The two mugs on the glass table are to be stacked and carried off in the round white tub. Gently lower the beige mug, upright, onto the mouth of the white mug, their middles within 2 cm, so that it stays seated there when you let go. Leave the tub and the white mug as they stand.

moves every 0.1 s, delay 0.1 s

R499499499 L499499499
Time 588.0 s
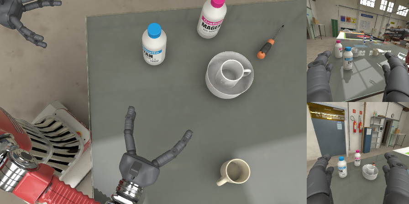C575 R504678282541507591591494460126t518426647i518574647m482574647r482426647e471754213 L424697364598508480481491402126t518574647i518426647m482426647r482574647e340762409

L499498499
R500499500 L499496499e496495503
R500499500e498501502 L499493499e493490504
Re497501503 L499491499e491487504
R499500499e496502503 L499489499e491486503
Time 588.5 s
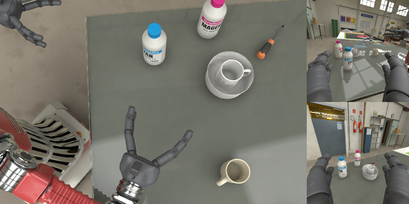C575 R504678282541507591591494460126t518426647i518574647m482574647r482426647e471754214 L424696364598508480481491402126t518574647i518426647m482426647r482574647e339760409

Re495501503 L500487500e492484503
Re495501504 L500484500e492482502
Re494501505 L499483499e491480501
Re492500506 L499481499e491478501
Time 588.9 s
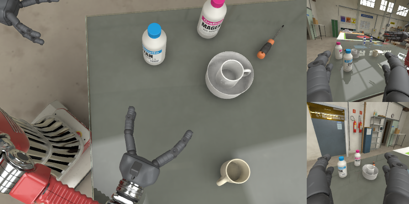C575 R504679282541507591591494460126t518426647i518574647m482574647r482426647e469754215 L424691364598507480481491402126t518574647i518426647m482426647r482574647e336753411

Re491500506 L499480499e491478500
Re490500506 L499479500e492477500
Re489499506 L499477499e492475500
Re488499507 L500476499e493474500
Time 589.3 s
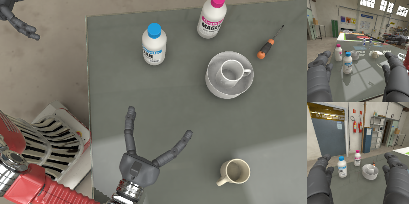C575 R504679282541507591591494460126t518426647i518574647m482574647r482426647e465754217 L424683364598508480481491402126t518574647i518426647m482426647r482574647e332743411

Re487499507 L500476499e493474500
Re486498507 L500475500e493474500
Re486497506 L499475500e493474500
Re486497506 L499476500e494475500
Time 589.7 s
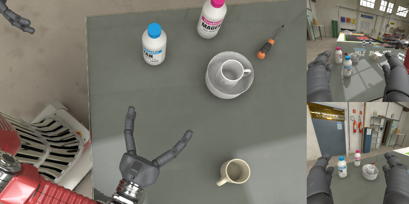C575 R504679282541507591591494460126t518426647i518574647m482574647r482426647e460753220 L424673363598508480481491402126t518574647i518426647m482426647r482574647e330732411

Re486496506 L499476500e495475500
Re486496506 L500477499e495476500
Re485495505 L500478499e495477500
R499498499e485495505 L500480500e494479499
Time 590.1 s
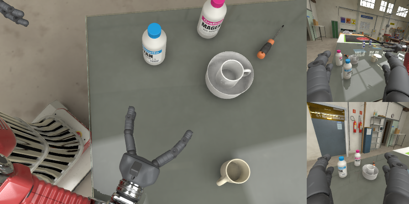C575 R504679282541507591591494460126t518426647i518574647m482574647r482426647e454752223 L424664363598508480481491402126t518574647i518426647m482426647r482574647e328721411

Re484494506 L499481500e493480499
R499498500e486494505 L499483500e494482499
Re489495504 L499485499e496485500
Re491496503 L500487500e497487500
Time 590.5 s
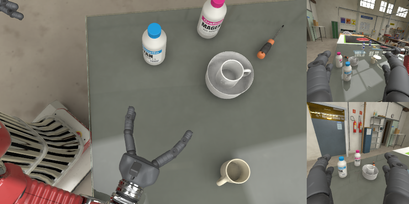C575 R504678282541507591591494460126t518426647i518574647m482574647r482426647e448749225 L424656364598507480481491402126t518574647i518426647m482426647r482574647e325713411

L500489500e498488500
L500492500e497491501
L500494499e498494501
Le499496501
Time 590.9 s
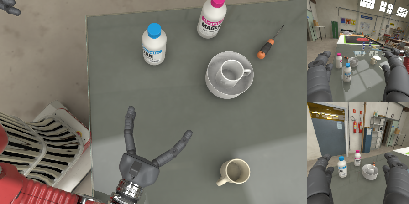C575 R504679282541507591591494460126t518426647i518574647m482574647r482426647e445748226 L424652364598508480481491402126t518574647i518426647m482426647r482574647e324708411

hold
hold
hold
R502498499500502500500t500503500i500497500m500497500r500503500
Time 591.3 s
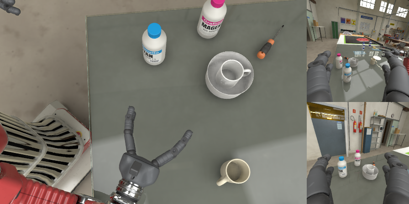C575 R504679282541507591591494460126t518426647i518574647m482574647r482426647e445748226 L425652364598508480481491402126t518574647i518426647m482426647r482574647e324707411

R506499498500504501500t500504501i500494502m500494502r500506502
R512501498500507503500t500516505i500475506m500475506r500525506
R517502497500511504500t500501499i500499499m500499499r500501499
R522504496500515505500t500507501i500490502m500490502r500510502
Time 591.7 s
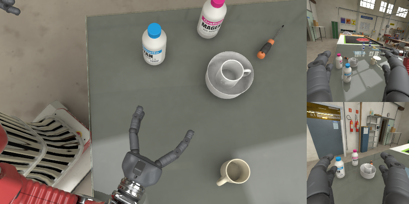C575 R508679281547508588588496453108t518436650i518560651m482560651r482440651e445748226 L425652364598508480481491402126t518574647i518426647m482426647r482574647e324707411

R525506495499518505500t500518502i500473501m500473501r500527501
R527508495499519506500t500499500i500502499m500502499r500498499
R526508495499519506500t500489497i500517496m500517496r500483496
R525509494500518506500t500485496i500523495m500523495r500477495 L499499500
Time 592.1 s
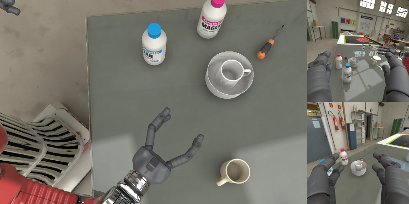C575 R519682279566514574574502433095t518441650i518552651m482552651r482448651e445748226 L425652364598508480481491402126t518574647i518426647m482426647r482574647e324707411

R526511494500519505500
R525513494499519505500
R524513494499519506500t500499499
R524514493500519506500
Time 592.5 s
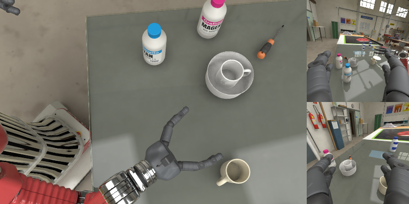C575 R530688276582520554554506416123t518431647i518569647m482569647r482431647e446748229 L424652364598508480481491402126t518574647i518426647m482426647r482574647e324707411

R524516493500519506500
R522517493499518506500
R521518493499518506500t500500501
R521519493499519506500
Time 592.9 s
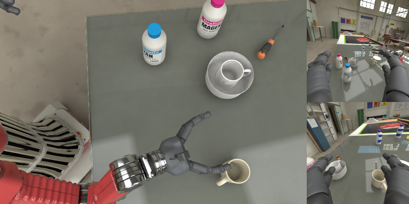C575 R540695273591528531529510405123t518430646i518569647m482569647r482431647e448748234 L424652364598508480481491402126t518574647i518426647m482426647r482574647e324707411

R520521493499519506500
R519522494499519506500
R518523494499519506500e503500517
R516525494499519506500e503499517
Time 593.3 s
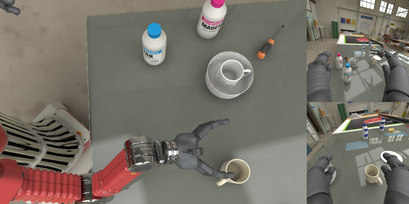C575 R549705270593537506502510401123t518430647i518569647m482569647r482431647e450748242 L424652364598508480481491402126t518574647i518426647m482426647r482574647e324707411

R515526493499519505500e503499518
R514527494500519505500e503499520
R513528494500518506500
R512528494500518506500
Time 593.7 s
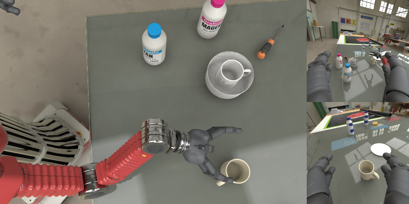C575 R555717267588544481475508404123t518430647i518569647m482569647r482431647e451748249 L424652364598508480481491402126t518574647i518426647m482426647r482574647e324707411

R512528494499518506500
R511529494499519506500
R510528494499518506500e508491517
R509525494499517505500e509490514
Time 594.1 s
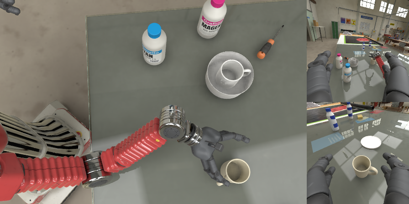C575 R559729264576551459450504413123t518430647i518569647m482569647r482431647e453746258 L424652364598508480481491402126t518574647i518426647m482426647r482574647e324707411

R507520494500514504500
R505513495500510503500
R503507497500505502500
R501502498500502501500
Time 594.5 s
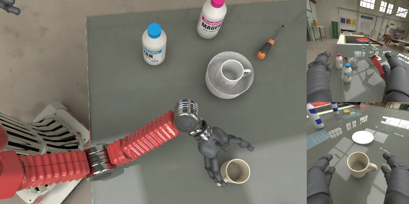C575 R562737261564554446435500424123t518430647i518569647m482569647r482431647e457742263 L424652364598508480481491402126t518574647i518426647m482426647r482574647e324707411

R500500499
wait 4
R499497499
hold
hold
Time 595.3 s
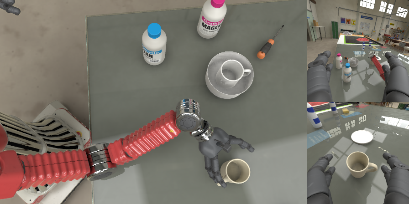C575 R562738261563555445435500424123t518430647i518569647m482569647r482431647e457741264 L424652364598508480481491402126t518574647i518426647m482426647r482574647e324707411

hold
R500508499500501500500t500503500i500497500m500497500r500503500
R500517500t500505500i500495500m500495500r500505500
R501521500r500505500
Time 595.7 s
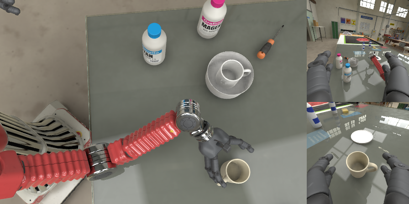C575 R562740261563555445434500425119t518432647i518567647m482567647r482433647e457741264 L424652364598508480481491402126t518574647i518426647m482426647r482574647e324707411

R502516499t500503500i500496500m500496500r500504500
R505508495i500496500m500496500r500504500
R509502491t500502500i500496500m500496500r500504500
R511498488t500503500i500496500m500496500r500504500
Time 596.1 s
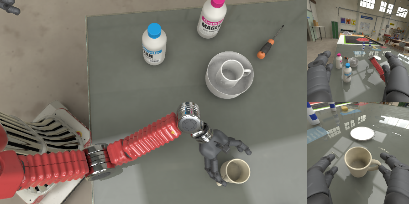C575 R564746260563555445434500425110t518436647i518562647m482562647r482438647e456743264 L424652364598508480481491402126t518574647i518426647m482426647r482574647e324707411

R511498489i500496500m500496500r500504500
R510498490t500503500i500496500m500495500r500504500
R509498491t500503499i500495500m500495500r500505500
R508498492t500503499i500495500m500495500r500505500
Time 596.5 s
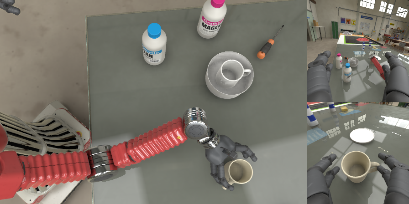C575 R568746256563555445434500425101t518440647i518557647m482557647r482443647e458740262 L424652364598508480481491402126t518574647i518426647m482426647r482574647e324707411

R506499494t500503500i500495500m500495500r500505500
R504499496t500504500i500495500m500495500r500505500
R503499497t500504500i500495500m500495500r500499500
Rt500504500i500495500m500495500r500498500
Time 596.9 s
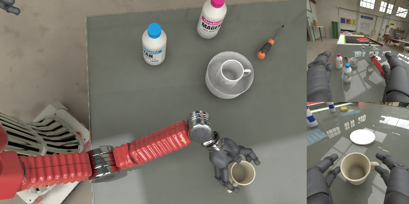C575 R571746254563555445434500425090t518445647i518551647m482552646r482448647e460739262 L424652364598508480481491402126t518574647i518426647m482426647r482574647e324707411

Rt500504500i500495500m500500501
Rt500504500i500495500m500501500
Rt500504500i500495500
Rt500504500i500495500
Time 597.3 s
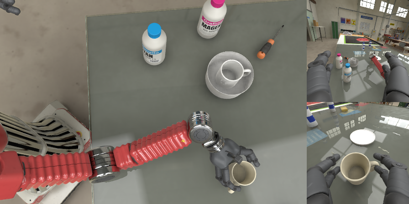C575 R571746254563555445434500425080t518450647i518545647m482551647r482446647e460738261 L424652364598508480481491402126t518574647i518426647m482426647r482574647e324707411

R499499499t500503500i500495500
R499500499t500503500i500495500
Ri500495500
Rt500502500i500495500
Rt500502500i500495500
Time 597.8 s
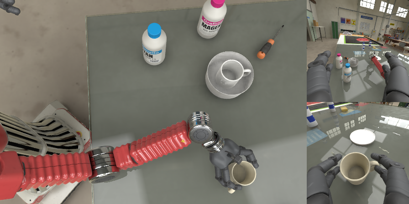C575 R571746254563555445434500425069t518454647i518539647m482551646r482446647e460738261 L424652364598508480481491402126t518574647i518426647m482426647r482574647e324707411

Rt500502500i500495500
Rt500503500i500495500
Rt500504500i500495500
Rt500505500i500495500
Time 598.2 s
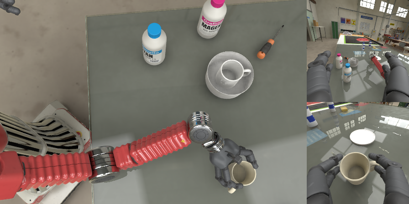C575 R571746254563555445434500425061t518457647i518533647m482551646r482446647e460738261 L424652364598508480481491402126t518574647i518426647m482426647r482574647e324707411

Rt500505500i500495500
Rt500505500i500495500
Rt500505500i500495500
Rt500505500i500495500
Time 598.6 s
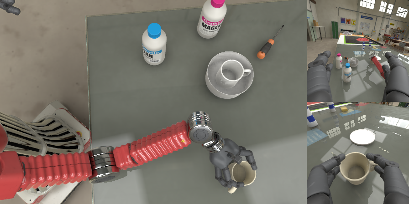C575 R571746254563555445434500425049t518463647i518527647m482551646r482446647e460738261 L424652364598508480481491402126t518574647i518426647m482426647r482574647e324707411

Rt500505500i500495500
Rt500505500i500495500
Rt500505500i500495500
Rt500505500i500495500
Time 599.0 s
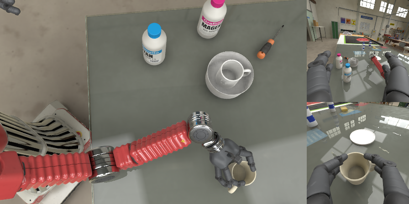C575 R571746254563555445434500425036t518469647i518521647m482551646r482446647e460738261 L424652364598508480481491402126t518574647i518426647m482426647r482574647e324707411

Rt500505500i500495500
Rt500505500i500495500
Rt500505500i500495500
Rt500505500i500495500
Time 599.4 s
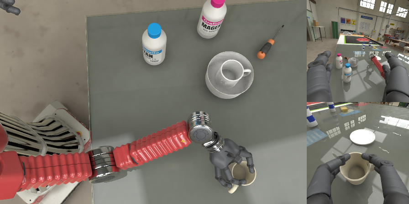C575 R571746254563555445434500425024t518476647i518516647m482551646r482446647e460738261 L424652364598508480481491402126t518574647i518426647m482426647r482574647e324707411

Rt500505500i500495500
Rt500505500i500495500
Rt500505500i500494500
Rt500505500i500494500
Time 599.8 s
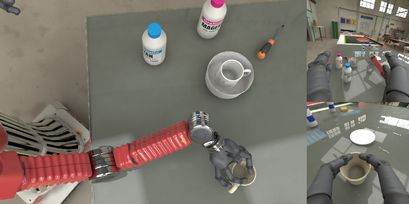C575 R571746254563555445434500425012t518482647i518510647m482551646r482446647e460738261 L424652364598508480481491402126t518574647i518426647m482426647r482574647e324707411

Rt500505500
Rt500505500
Rt500505500
Rt500505500
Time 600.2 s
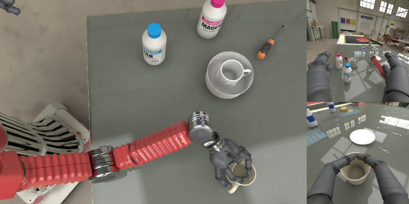C575 R571746254563555445434500425000t518488647i518504647m482551646r482446647e460738261 L424652364598508480481491402126t518574647i518426647m482426647r482574647e324707411

Rt500505500
Rt500502499i500498499m500498500r500501500
Rt500504498i500493497m500493500r500507500
Rt500503499i500498499m500498500r500501500
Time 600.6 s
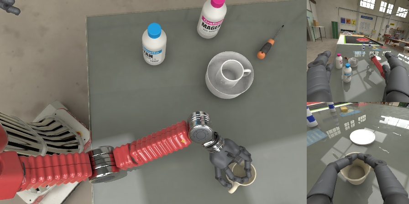C575 R571746254563555445434500425000t518492647i518505647m482550646r482446647e460738261 L424652364598508480481491402126t518574647i518426647m482426647r482574647e324707411

Rt500504500m500497500
Rm500495500
Ri500498499
Rm500495500
Rm500495500
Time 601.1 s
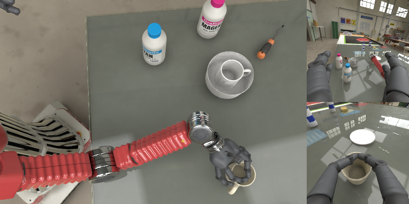C575 R571746254563555445434500425000t518494647i518507648m482544646r482447647e460738261 L424652364598508480481491402126t518574647i518426647m482426647r482574647e324707411

Rm500495500
Rm500495500
Rm500495500
Rm500495500
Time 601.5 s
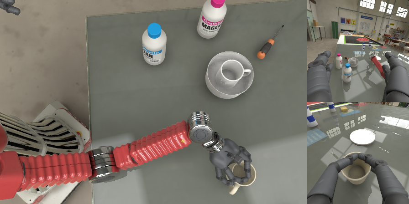C575 R571746254563555445434500425000t518494647i518507648m482539646r482447647e460738261 L424652364598508480481491402126t518574647i518426647m482426647r482574647e324707411

Rt500505498i500493497r500505501
Ri500492496m500496499r500507500
Rt500505497
Rt500505498i500492497r500506500
Rt500505498
Rt500504498i500493497m500495500
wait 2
Ri500494497
Rt500504498
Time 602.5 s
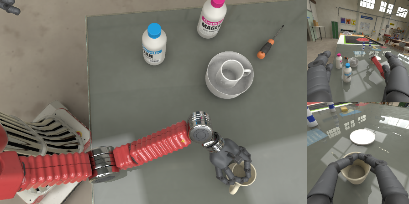C575 R571746254563555445434500425000t518494646i518506647m482538647r482449647e460738261 L424652364598508480481491402126t518574647i518426647m482426647r482574647e324707411

hold
hold
Rt500503498
Ri500495497
hold
Ri500495498
Ri500495498
hold
Ri500495498
hold
Rt500502498
hold
Rt500502499
Ri500496498
hold
Rt500503499
hold
hold
hold
hold
hold
hold
hold
hold
hold
hold
hold
Rt500502499
Ri500497499
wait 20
R500496499
R499492500
R498484501e503496498
R497477502
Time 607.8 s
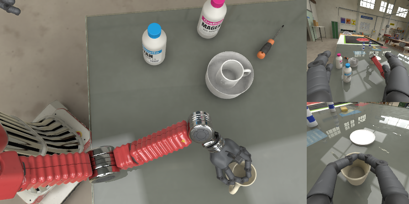C575 R571745254563555445434500425000t518493646i518506646m482538647r482449647e460738261 L425652364598508480481491402126t518574647i518426647m482426647r482574647e324707411

R495473502i500496498
R494477504
R495483504
R497490502t500496500i500503501
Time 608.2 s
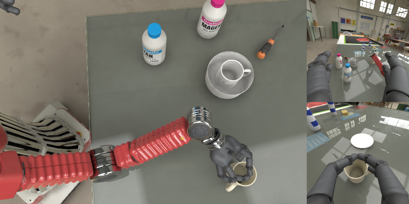C575 R569735255563555445434500425000t518493646i518506646m482533646r482453647e462736262 L424652364598508480481491402126t518574647i518426647m482426647r482574647e324707411

R498495500t500499500i500502501m500496500r500504500
Rt500499501r500505500
Ri500499500m500495500
Rt500501500m500495500r500505500
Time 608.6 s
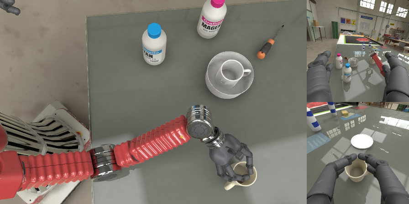C575 R569734256563555445434500425001t518491646i518508647m482530646r482457647e462736263 L424652364598508480481491402126t518574647i518426647m482426647r482574647e324707411

Rt500503500i500498500m500495500r500505500
Rt500503500i500501500m500495500r500505500
Rm500496500r500505500
Rt500502500m500496500r500505500
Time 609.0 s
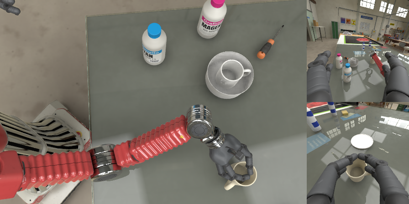C575 R569734256563555445434500425000t518493647i518508647m482525646r482462647e462736263 L424652364598508480481491402126t518574647i518426647m482426647r482574647e324707411

Rm500496501r500505500
Rm500496501r500505500
Rt500502500i500499500m500495500r500505500
Rm500494500r500505500
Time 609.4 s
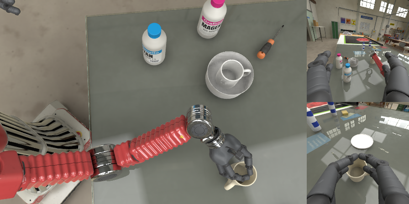C575 R569734256563555445434500425000t518494647i518509647m482520647r482468647e462736263 L424652364598508480481491402126t518574647i518426647m482426647r482574647e324707411

Rm500494500r500506500
Ri500498499m500494499r500506499
Rt500493499i500502499m500496499r500517499
Rt500490500i500506499m500501500r500511500
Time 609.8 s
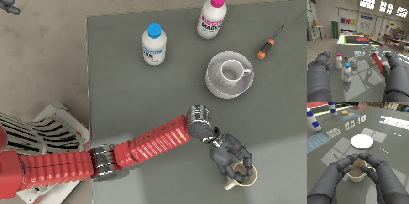C575 R569734256563555445434500425000t518495647i518509647m482513647r482475646e462736263 L424652364598508480481491402126t518574647i518426647m482426647r482574647e324707411

Rt500488499i500510499m500506500r500504500
Rt500489500i500511500m500510500r500495500
Rt500489500i500512500m500511500r500491500
Rt500489500i500512500m500512500r500489500
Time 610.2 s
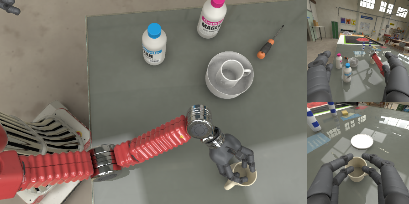C575 R569734256563555445434500425023t518480647i518519646m482519646r482480647e462736263 L424652364598508480481491402126t518574647i518426647m482426647r482574647e324707411

Rt500489500i500512500m500512500r500488500
Rt500489500i500512500m500512500r500488500
Rt500489500i500511500m500511500r500488500
Rt500489500i500511500m500511500r500489500
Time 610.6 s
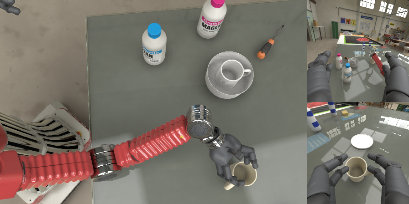C575 R569734256563555445434500425051t518466647i518533646m482534647r482467647e462736263 L424652364598508480481491402126t518574647i518426647m482426647r482574647e324707411

Rt500489500i500512500m500511500r500489500
Rt500489500i500512500m500512500r500489500
Rt500489500i500512500m500512500r500488500
Rt500489500i500511500m500512500r500488500
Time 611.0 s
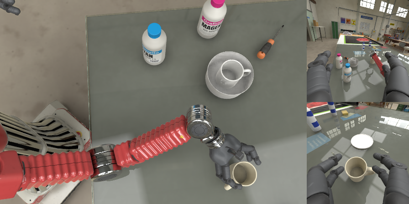C575 R569734256563555445434500425080t518452647i518547647m482547647r482453647e462736263 L424652364598508480481491402126t518574647i518426647m482426647r482574647e324707411

Rt500490500i500511500m500511500r500488500
Rt500491500i500511500m500511500r500489500
Rt500491500i500512500m500511500r500489500
Rt500489500i500511500m500511500r500489500
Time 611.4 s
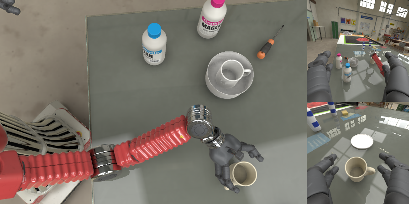C575 R569734256563555445434500425107t518439647i518561647m482562647r482438647e462736263 L424652364598508480481491402126t518574647i518426647m482426647r482574647e324707411

Rt500489500i500508501m500511500r500490500
Rt500494500i500506500
Rt500497500r500497500
hold
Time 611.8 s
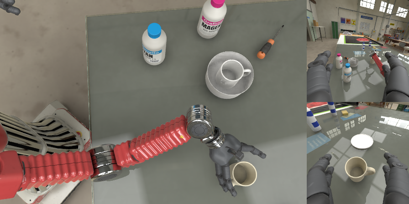C575 R569734256563555445434500425126t518427647i518573647m482575647r482426647e462736263 L424652364598508480481491402126t518574647i518426647m482426647r482574647e324707411

R499500502m500499500
R499502505
R500507509
R500511511
R500514512
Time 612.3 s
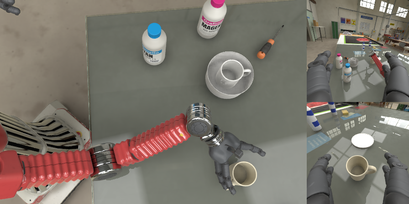C575 R569736258563555445434500425126t518426647i518573647m482574647r482426647e462736264 L424652364598508480481491402126t518574647i518426647m482426647r482574647e324707411

R501515512
R503516509
R505517506
R507514498
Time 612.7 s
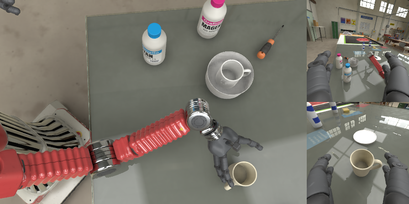C575 R570742263563555445434500425126t518426647i518573647m482574647r482426647e461736266 L424652364598508480481491402126t518574647i518426647m482426647r482574647e324707411

R509508491
R511503484501498499500
R512500482501497499500
R513499483500496500500
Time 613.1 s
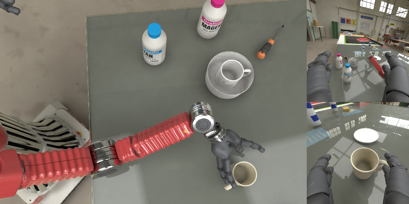C575 R574747260563555445435500424126t518426647i518573647m482574647r482426647e462736265 L424652364598508480481491402126t518574647i518426647m482426647r482574647e324707411

R514498485500496500500
R516498487500496500500
R517499488500496500500
R518498489500496500500
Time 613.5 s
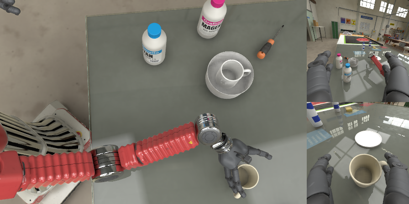C575 R580747254566555449439500421126t518426647i518573647m482574647r482426647e464733262 L424652364598508480481491402126t518574647i518426647m482426647r482574647e324707411

R518498492500497500500
R519498494500497500500
R519499496500496500500
R516499497
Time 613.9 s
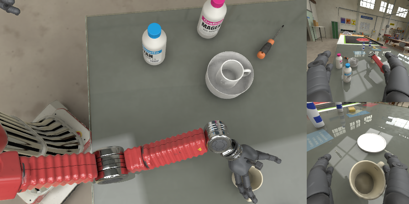C575 R587747251568555452442500418126t518426647i518573647m482574647r482426647e468727260 L424652364598508480481491402126t518574647i518426647m482426647r482574647e324707411

R511499498500498500500
R506498499
hold
hold
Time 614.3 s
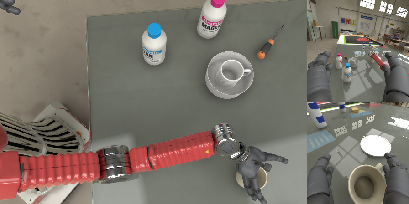C575 R593747250570555454445500417126t518426647i518573647m482574647r482426647e472722261 L424652364598508480481491402126t518574647i518426647m482426647r482574647e324707411

hold
R490501501500499499500t500503500i500498500m500497500r500503500e492515493
R480504503t500506500i500494500m500494500r500507500e485527490
R474509504500500499500t500509500i500491500m500491500r500509500
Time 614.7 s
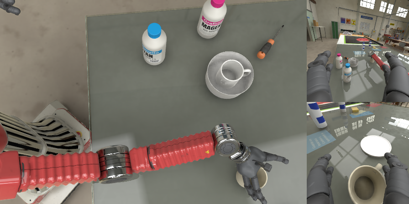C575 R592747250570554454445500416126t518427647i518573647m482573647r482427647e471724260 L425652364598508480481491402126t518574647i518426647m482426647r482574647e324707411

R476511503t500510499i500490499m500490499r500510499
R481514504t500509499i500490499m500490499r500510499
R487512503t500507500i500490500m500490500r500510500
R493508502t500505500i500490500m500490500r500510500
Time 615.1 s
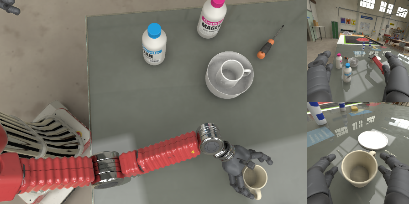C575 R583752252571554454445501416105t518440647i518560647m482560647r482440647e463735257 L424652364598508480481491402126t518574647i518426647m482426647r482574647e324707411

R496504501t500506500i500489500m500489500r500511500
Rt500507500i500489500m500489500r500511500
Rt500507500i500489500m500489500r500511500
Rt500508500i500489500m500489500r500511500
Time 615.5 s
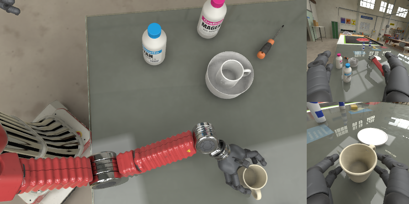C575 R581755253571554454445501416084t518447647i518547647m482548646r482452647e462737257 L424652364598508480481491402126t518574647i518426647m482426647r482574647e324707411

Rt500508500i500501500m500495500r500505500
Rt500508500m500501500r500499500
Rt500501500i500491499m500492499r500508499
Rt500510499i500473496m500475496r500523497
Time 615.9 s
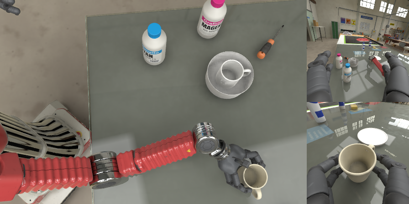C575 R581755253571554454445501416074t518456647i518545647m482543647r482457647e462737257 L424652364598508480481491402126t518574647i518426647m482426647r482574647e324707411

Rt500520497i500461490m500461490r500536491
Rt500524496i500460489m500461489r500540489
Rt500524496i500462489
hold
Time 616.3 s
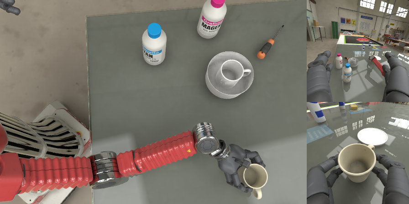C575 R581755253571554454445501416069t518456646i518541646m482540646r482457646e462737257 L424652364598508480481491402126t518574647i518426647m482426647r482574647e324707411

R499496499
R499491499
R498483500
R497477502
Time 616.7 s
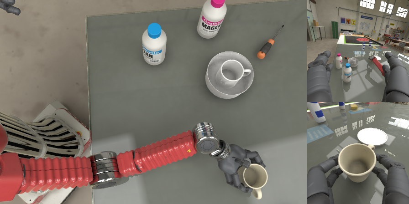C575 R581754253570554454445500416069t519456646i518541646m482540646r482458646e462737257 L425652364598508480481491402126t518574647i518426647m482426647r482574647e324707411

R495474503
R494476503
R494481502
R495488502
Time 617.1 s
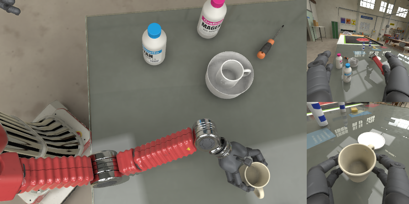C575 R579745254571554454445501416069t519456646i518541646m482540646r482458646e462736258 L425652364598508480481491402126t518574647i518426647m482426647r482574647e324707411

R498493501
R499496500
hold
hold
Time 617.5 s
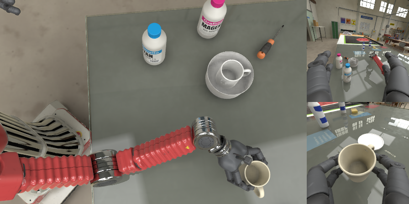C575 R578742254571554454445500416069t519456646i518541646m482540646r482458646e462736258 L425652364598508480481491402126t518574647i518426647m482426647r482574647e324707411

R499496503500498499500
R499494508500496499500
R499490518500492500500
R500487527499488500500e500500500
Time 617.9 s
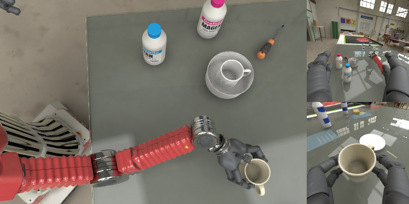C575 R578741257573554457448501414069t519456646i518541646m482540646r482458646e462736258 L425652364598508480481491402126t518574647i518426647m482426647r482574647e324707411

R500484537499484500500e500500501
R500483543500482500500e500500505
R498484547500481500500e500499508
R498484549500480500500e501498508
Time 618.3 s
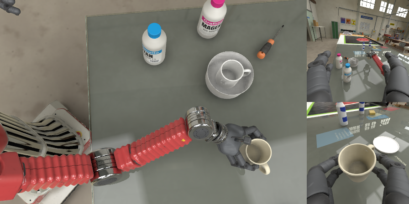C575 R579736273580554474469500405069t519456646i518541646m482540646r482458646e462736260 L425652364598508480481491402126t518574647i518426647m482426647r482574647e324707411

R497485547500481500500e502497507
R496486547500481500500
R495486547500481500500
R494486547500480501500
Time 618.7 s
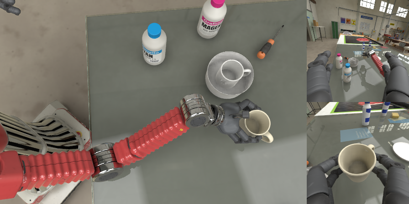C575 R578730294584554496496499400069t519456646i518541646m482540646r482458646e463735263 L425652364598508480481491402126t518574647i518426647m482426647r482574647e324707411

R492487548500480501500
R491488546501481500500
R491489546501481500500
R490489546500480500500e505491507
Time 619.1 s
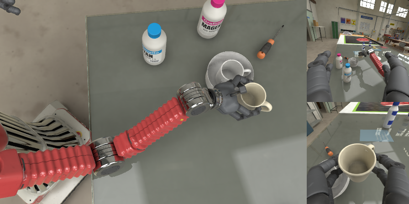C575 R575726315581555520524500403069t519456646i518541646m482540646r482458646e464733267 L425652364598508480481491402126t518574647i518426647m482426647r482574647e324707411

R490492544500481500500e505490506
R489493542500481500500
R491495535500483500500
R492496527500487500500
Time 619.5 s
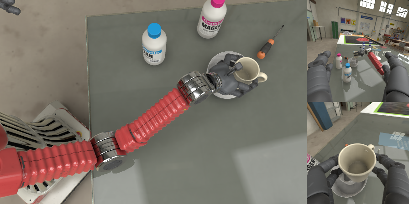C575 R571724333573555541549500413069t519456646i518541646m482540646r482458646e466729271 L425652364598508480481491402126t518574647i518426647m482426647r482574647e324707411

R495498517501491500500
R496498510501495500500
hold
R498498500500499500500
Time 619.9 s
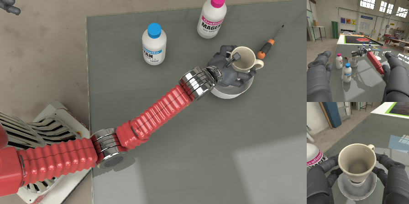C575 R569724341568555549558500419069t519456646i518541646m482540646r482458646e466727273 L425652364598508480481491402126t518574647i518426647m482426647r482574647e324707411

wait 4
R499497499
hold
hold
R498502500
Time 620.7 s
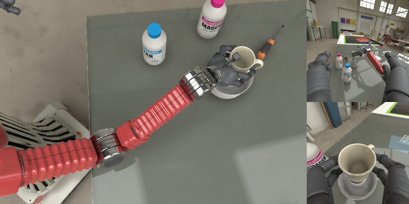C575 R569724341568555549559500419069t519456646i518541646m482540646r482458646e466727273 L425652364598508480481491402126t518574647i518426647m482426647r482574647e324707411

R498506500
R497509501
R498509501
R498508501
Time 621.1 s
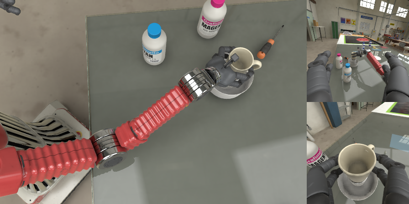C575 R569727341568555549559500419069t519456646i518541646m482540646r482458646e466728273 L425652364598508480481491402126t518574647i518426647m482426647r482574647e324707411

R499505500500500499500
R499504499
R499503499
R499502499
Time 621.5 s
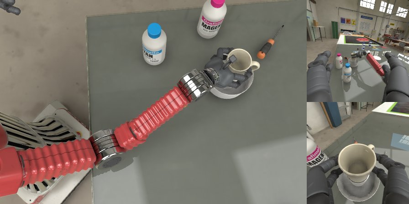C575 R569731341568555549559500419069t519456646i518541646m482540646r482458646e464730273 L425652364598508480481491402126t518574647i518426647m482426647r482574647e324707411

R499500499
R499500499
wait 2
Rt500512499i500480497m500480497r500521497
R499499499t499500500i500499500m500499500r500500501
Rt500499500i500501500m500501500r500499500
hold
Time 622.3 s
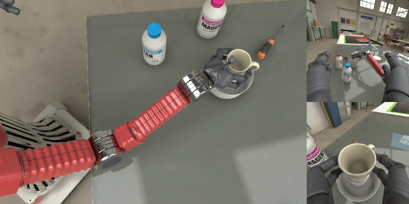C575 R568731341568554549559500419072t518455646i518542646m482541647r482456647e464730272 L424652364598508480481491402126t518574647i518426647m482426647r482574647e324707411

R500498500t501500500
Rt500499500i500501500m500501500r500499500
Rt500495500i500504500m500505500r500496500
Rt500491500i500510500m500511500r500491500
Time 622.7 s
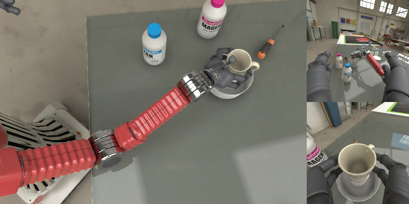C575 R569731341568555549559500419075t519453646i518544646m482543646r482455646e464730272 L424652364598508480481491402126t518574647i518426647m482426647r482574647e324707411

Rt500490500i500512500m500513500r500490500
Rt500491500i500512500m500512500r500489500
Rt500491500i500511500m500511500r500490500
Rt500490500i500510500m500511500r500489500
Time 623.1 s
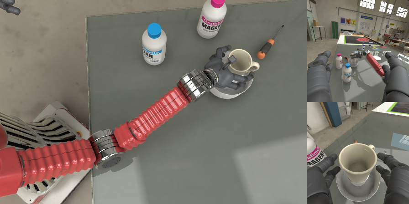C575 R569731341568555549559500419100t519441647i518557647m482557647r482443647e464730272 L424652364598508480481491402126t518574647i518426647m482426647r482574647e324707411

Rt500491500i500510500m500511500r500489500
R498496498t500493501i500511500m500511500r500489500
R496492496t500494500i500508500m500508500r500492500
R491483493t500496500
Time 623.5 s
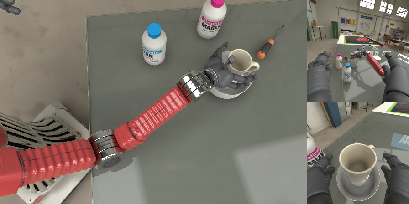C575 R568731341568555549559500419126t519429647i518572647m482572647r482428647e464730272 L425652364598508480481491402126t518574647i518426647m482426647r482574647e324707411

R486474490
R480464486
R476458482
R476458481e505498489
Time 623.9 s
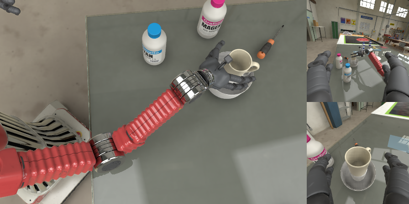C575 R562719337568554549559500419126t519426647i518574647m482574647r482426647e464731270 L425652364598508480481491402126t518574647i518426647m482426647r482574647e324707411

R478463484e506496490
R484473488
R489481493
R494490496
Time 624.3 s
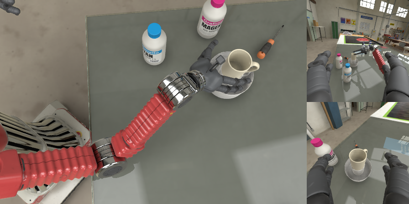C575 R554706331568554549559500419126t519426647i518574647m482574647r482426647e466730266 L424652364598508480481491402126t518574647i518426647m482426647r482574647e324707411

hold
R500499499
hold
hold
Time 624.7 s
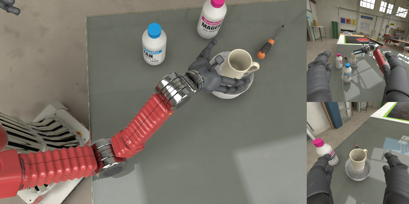C575 R553705330568555549559500419126t519426647i518574647m482574647r482426647e466730266 L424652364598508480481491402126t518574647i518426647m482426647r482574647e324707411

hold
hold
hold
hold
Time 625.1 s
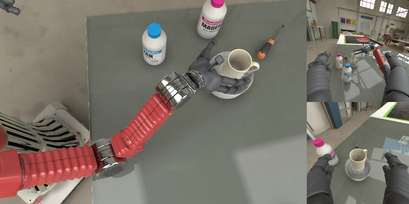C575 R553705330568554549559500419126t519426647i518574647m482574647r482426647e466730266 L424652364598508480481491402126t518574647i518426647m482426647r482574647e324707411

hold
hold
hold
hold
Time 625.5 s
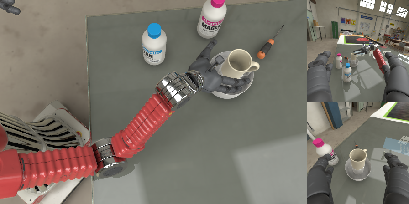C575 R553705330568554549559500419126t519426647i518574647m482574647r482426647e466730266 L424652364598508480481491402126t518574647i518426647m482426647r482574647e324707411

done
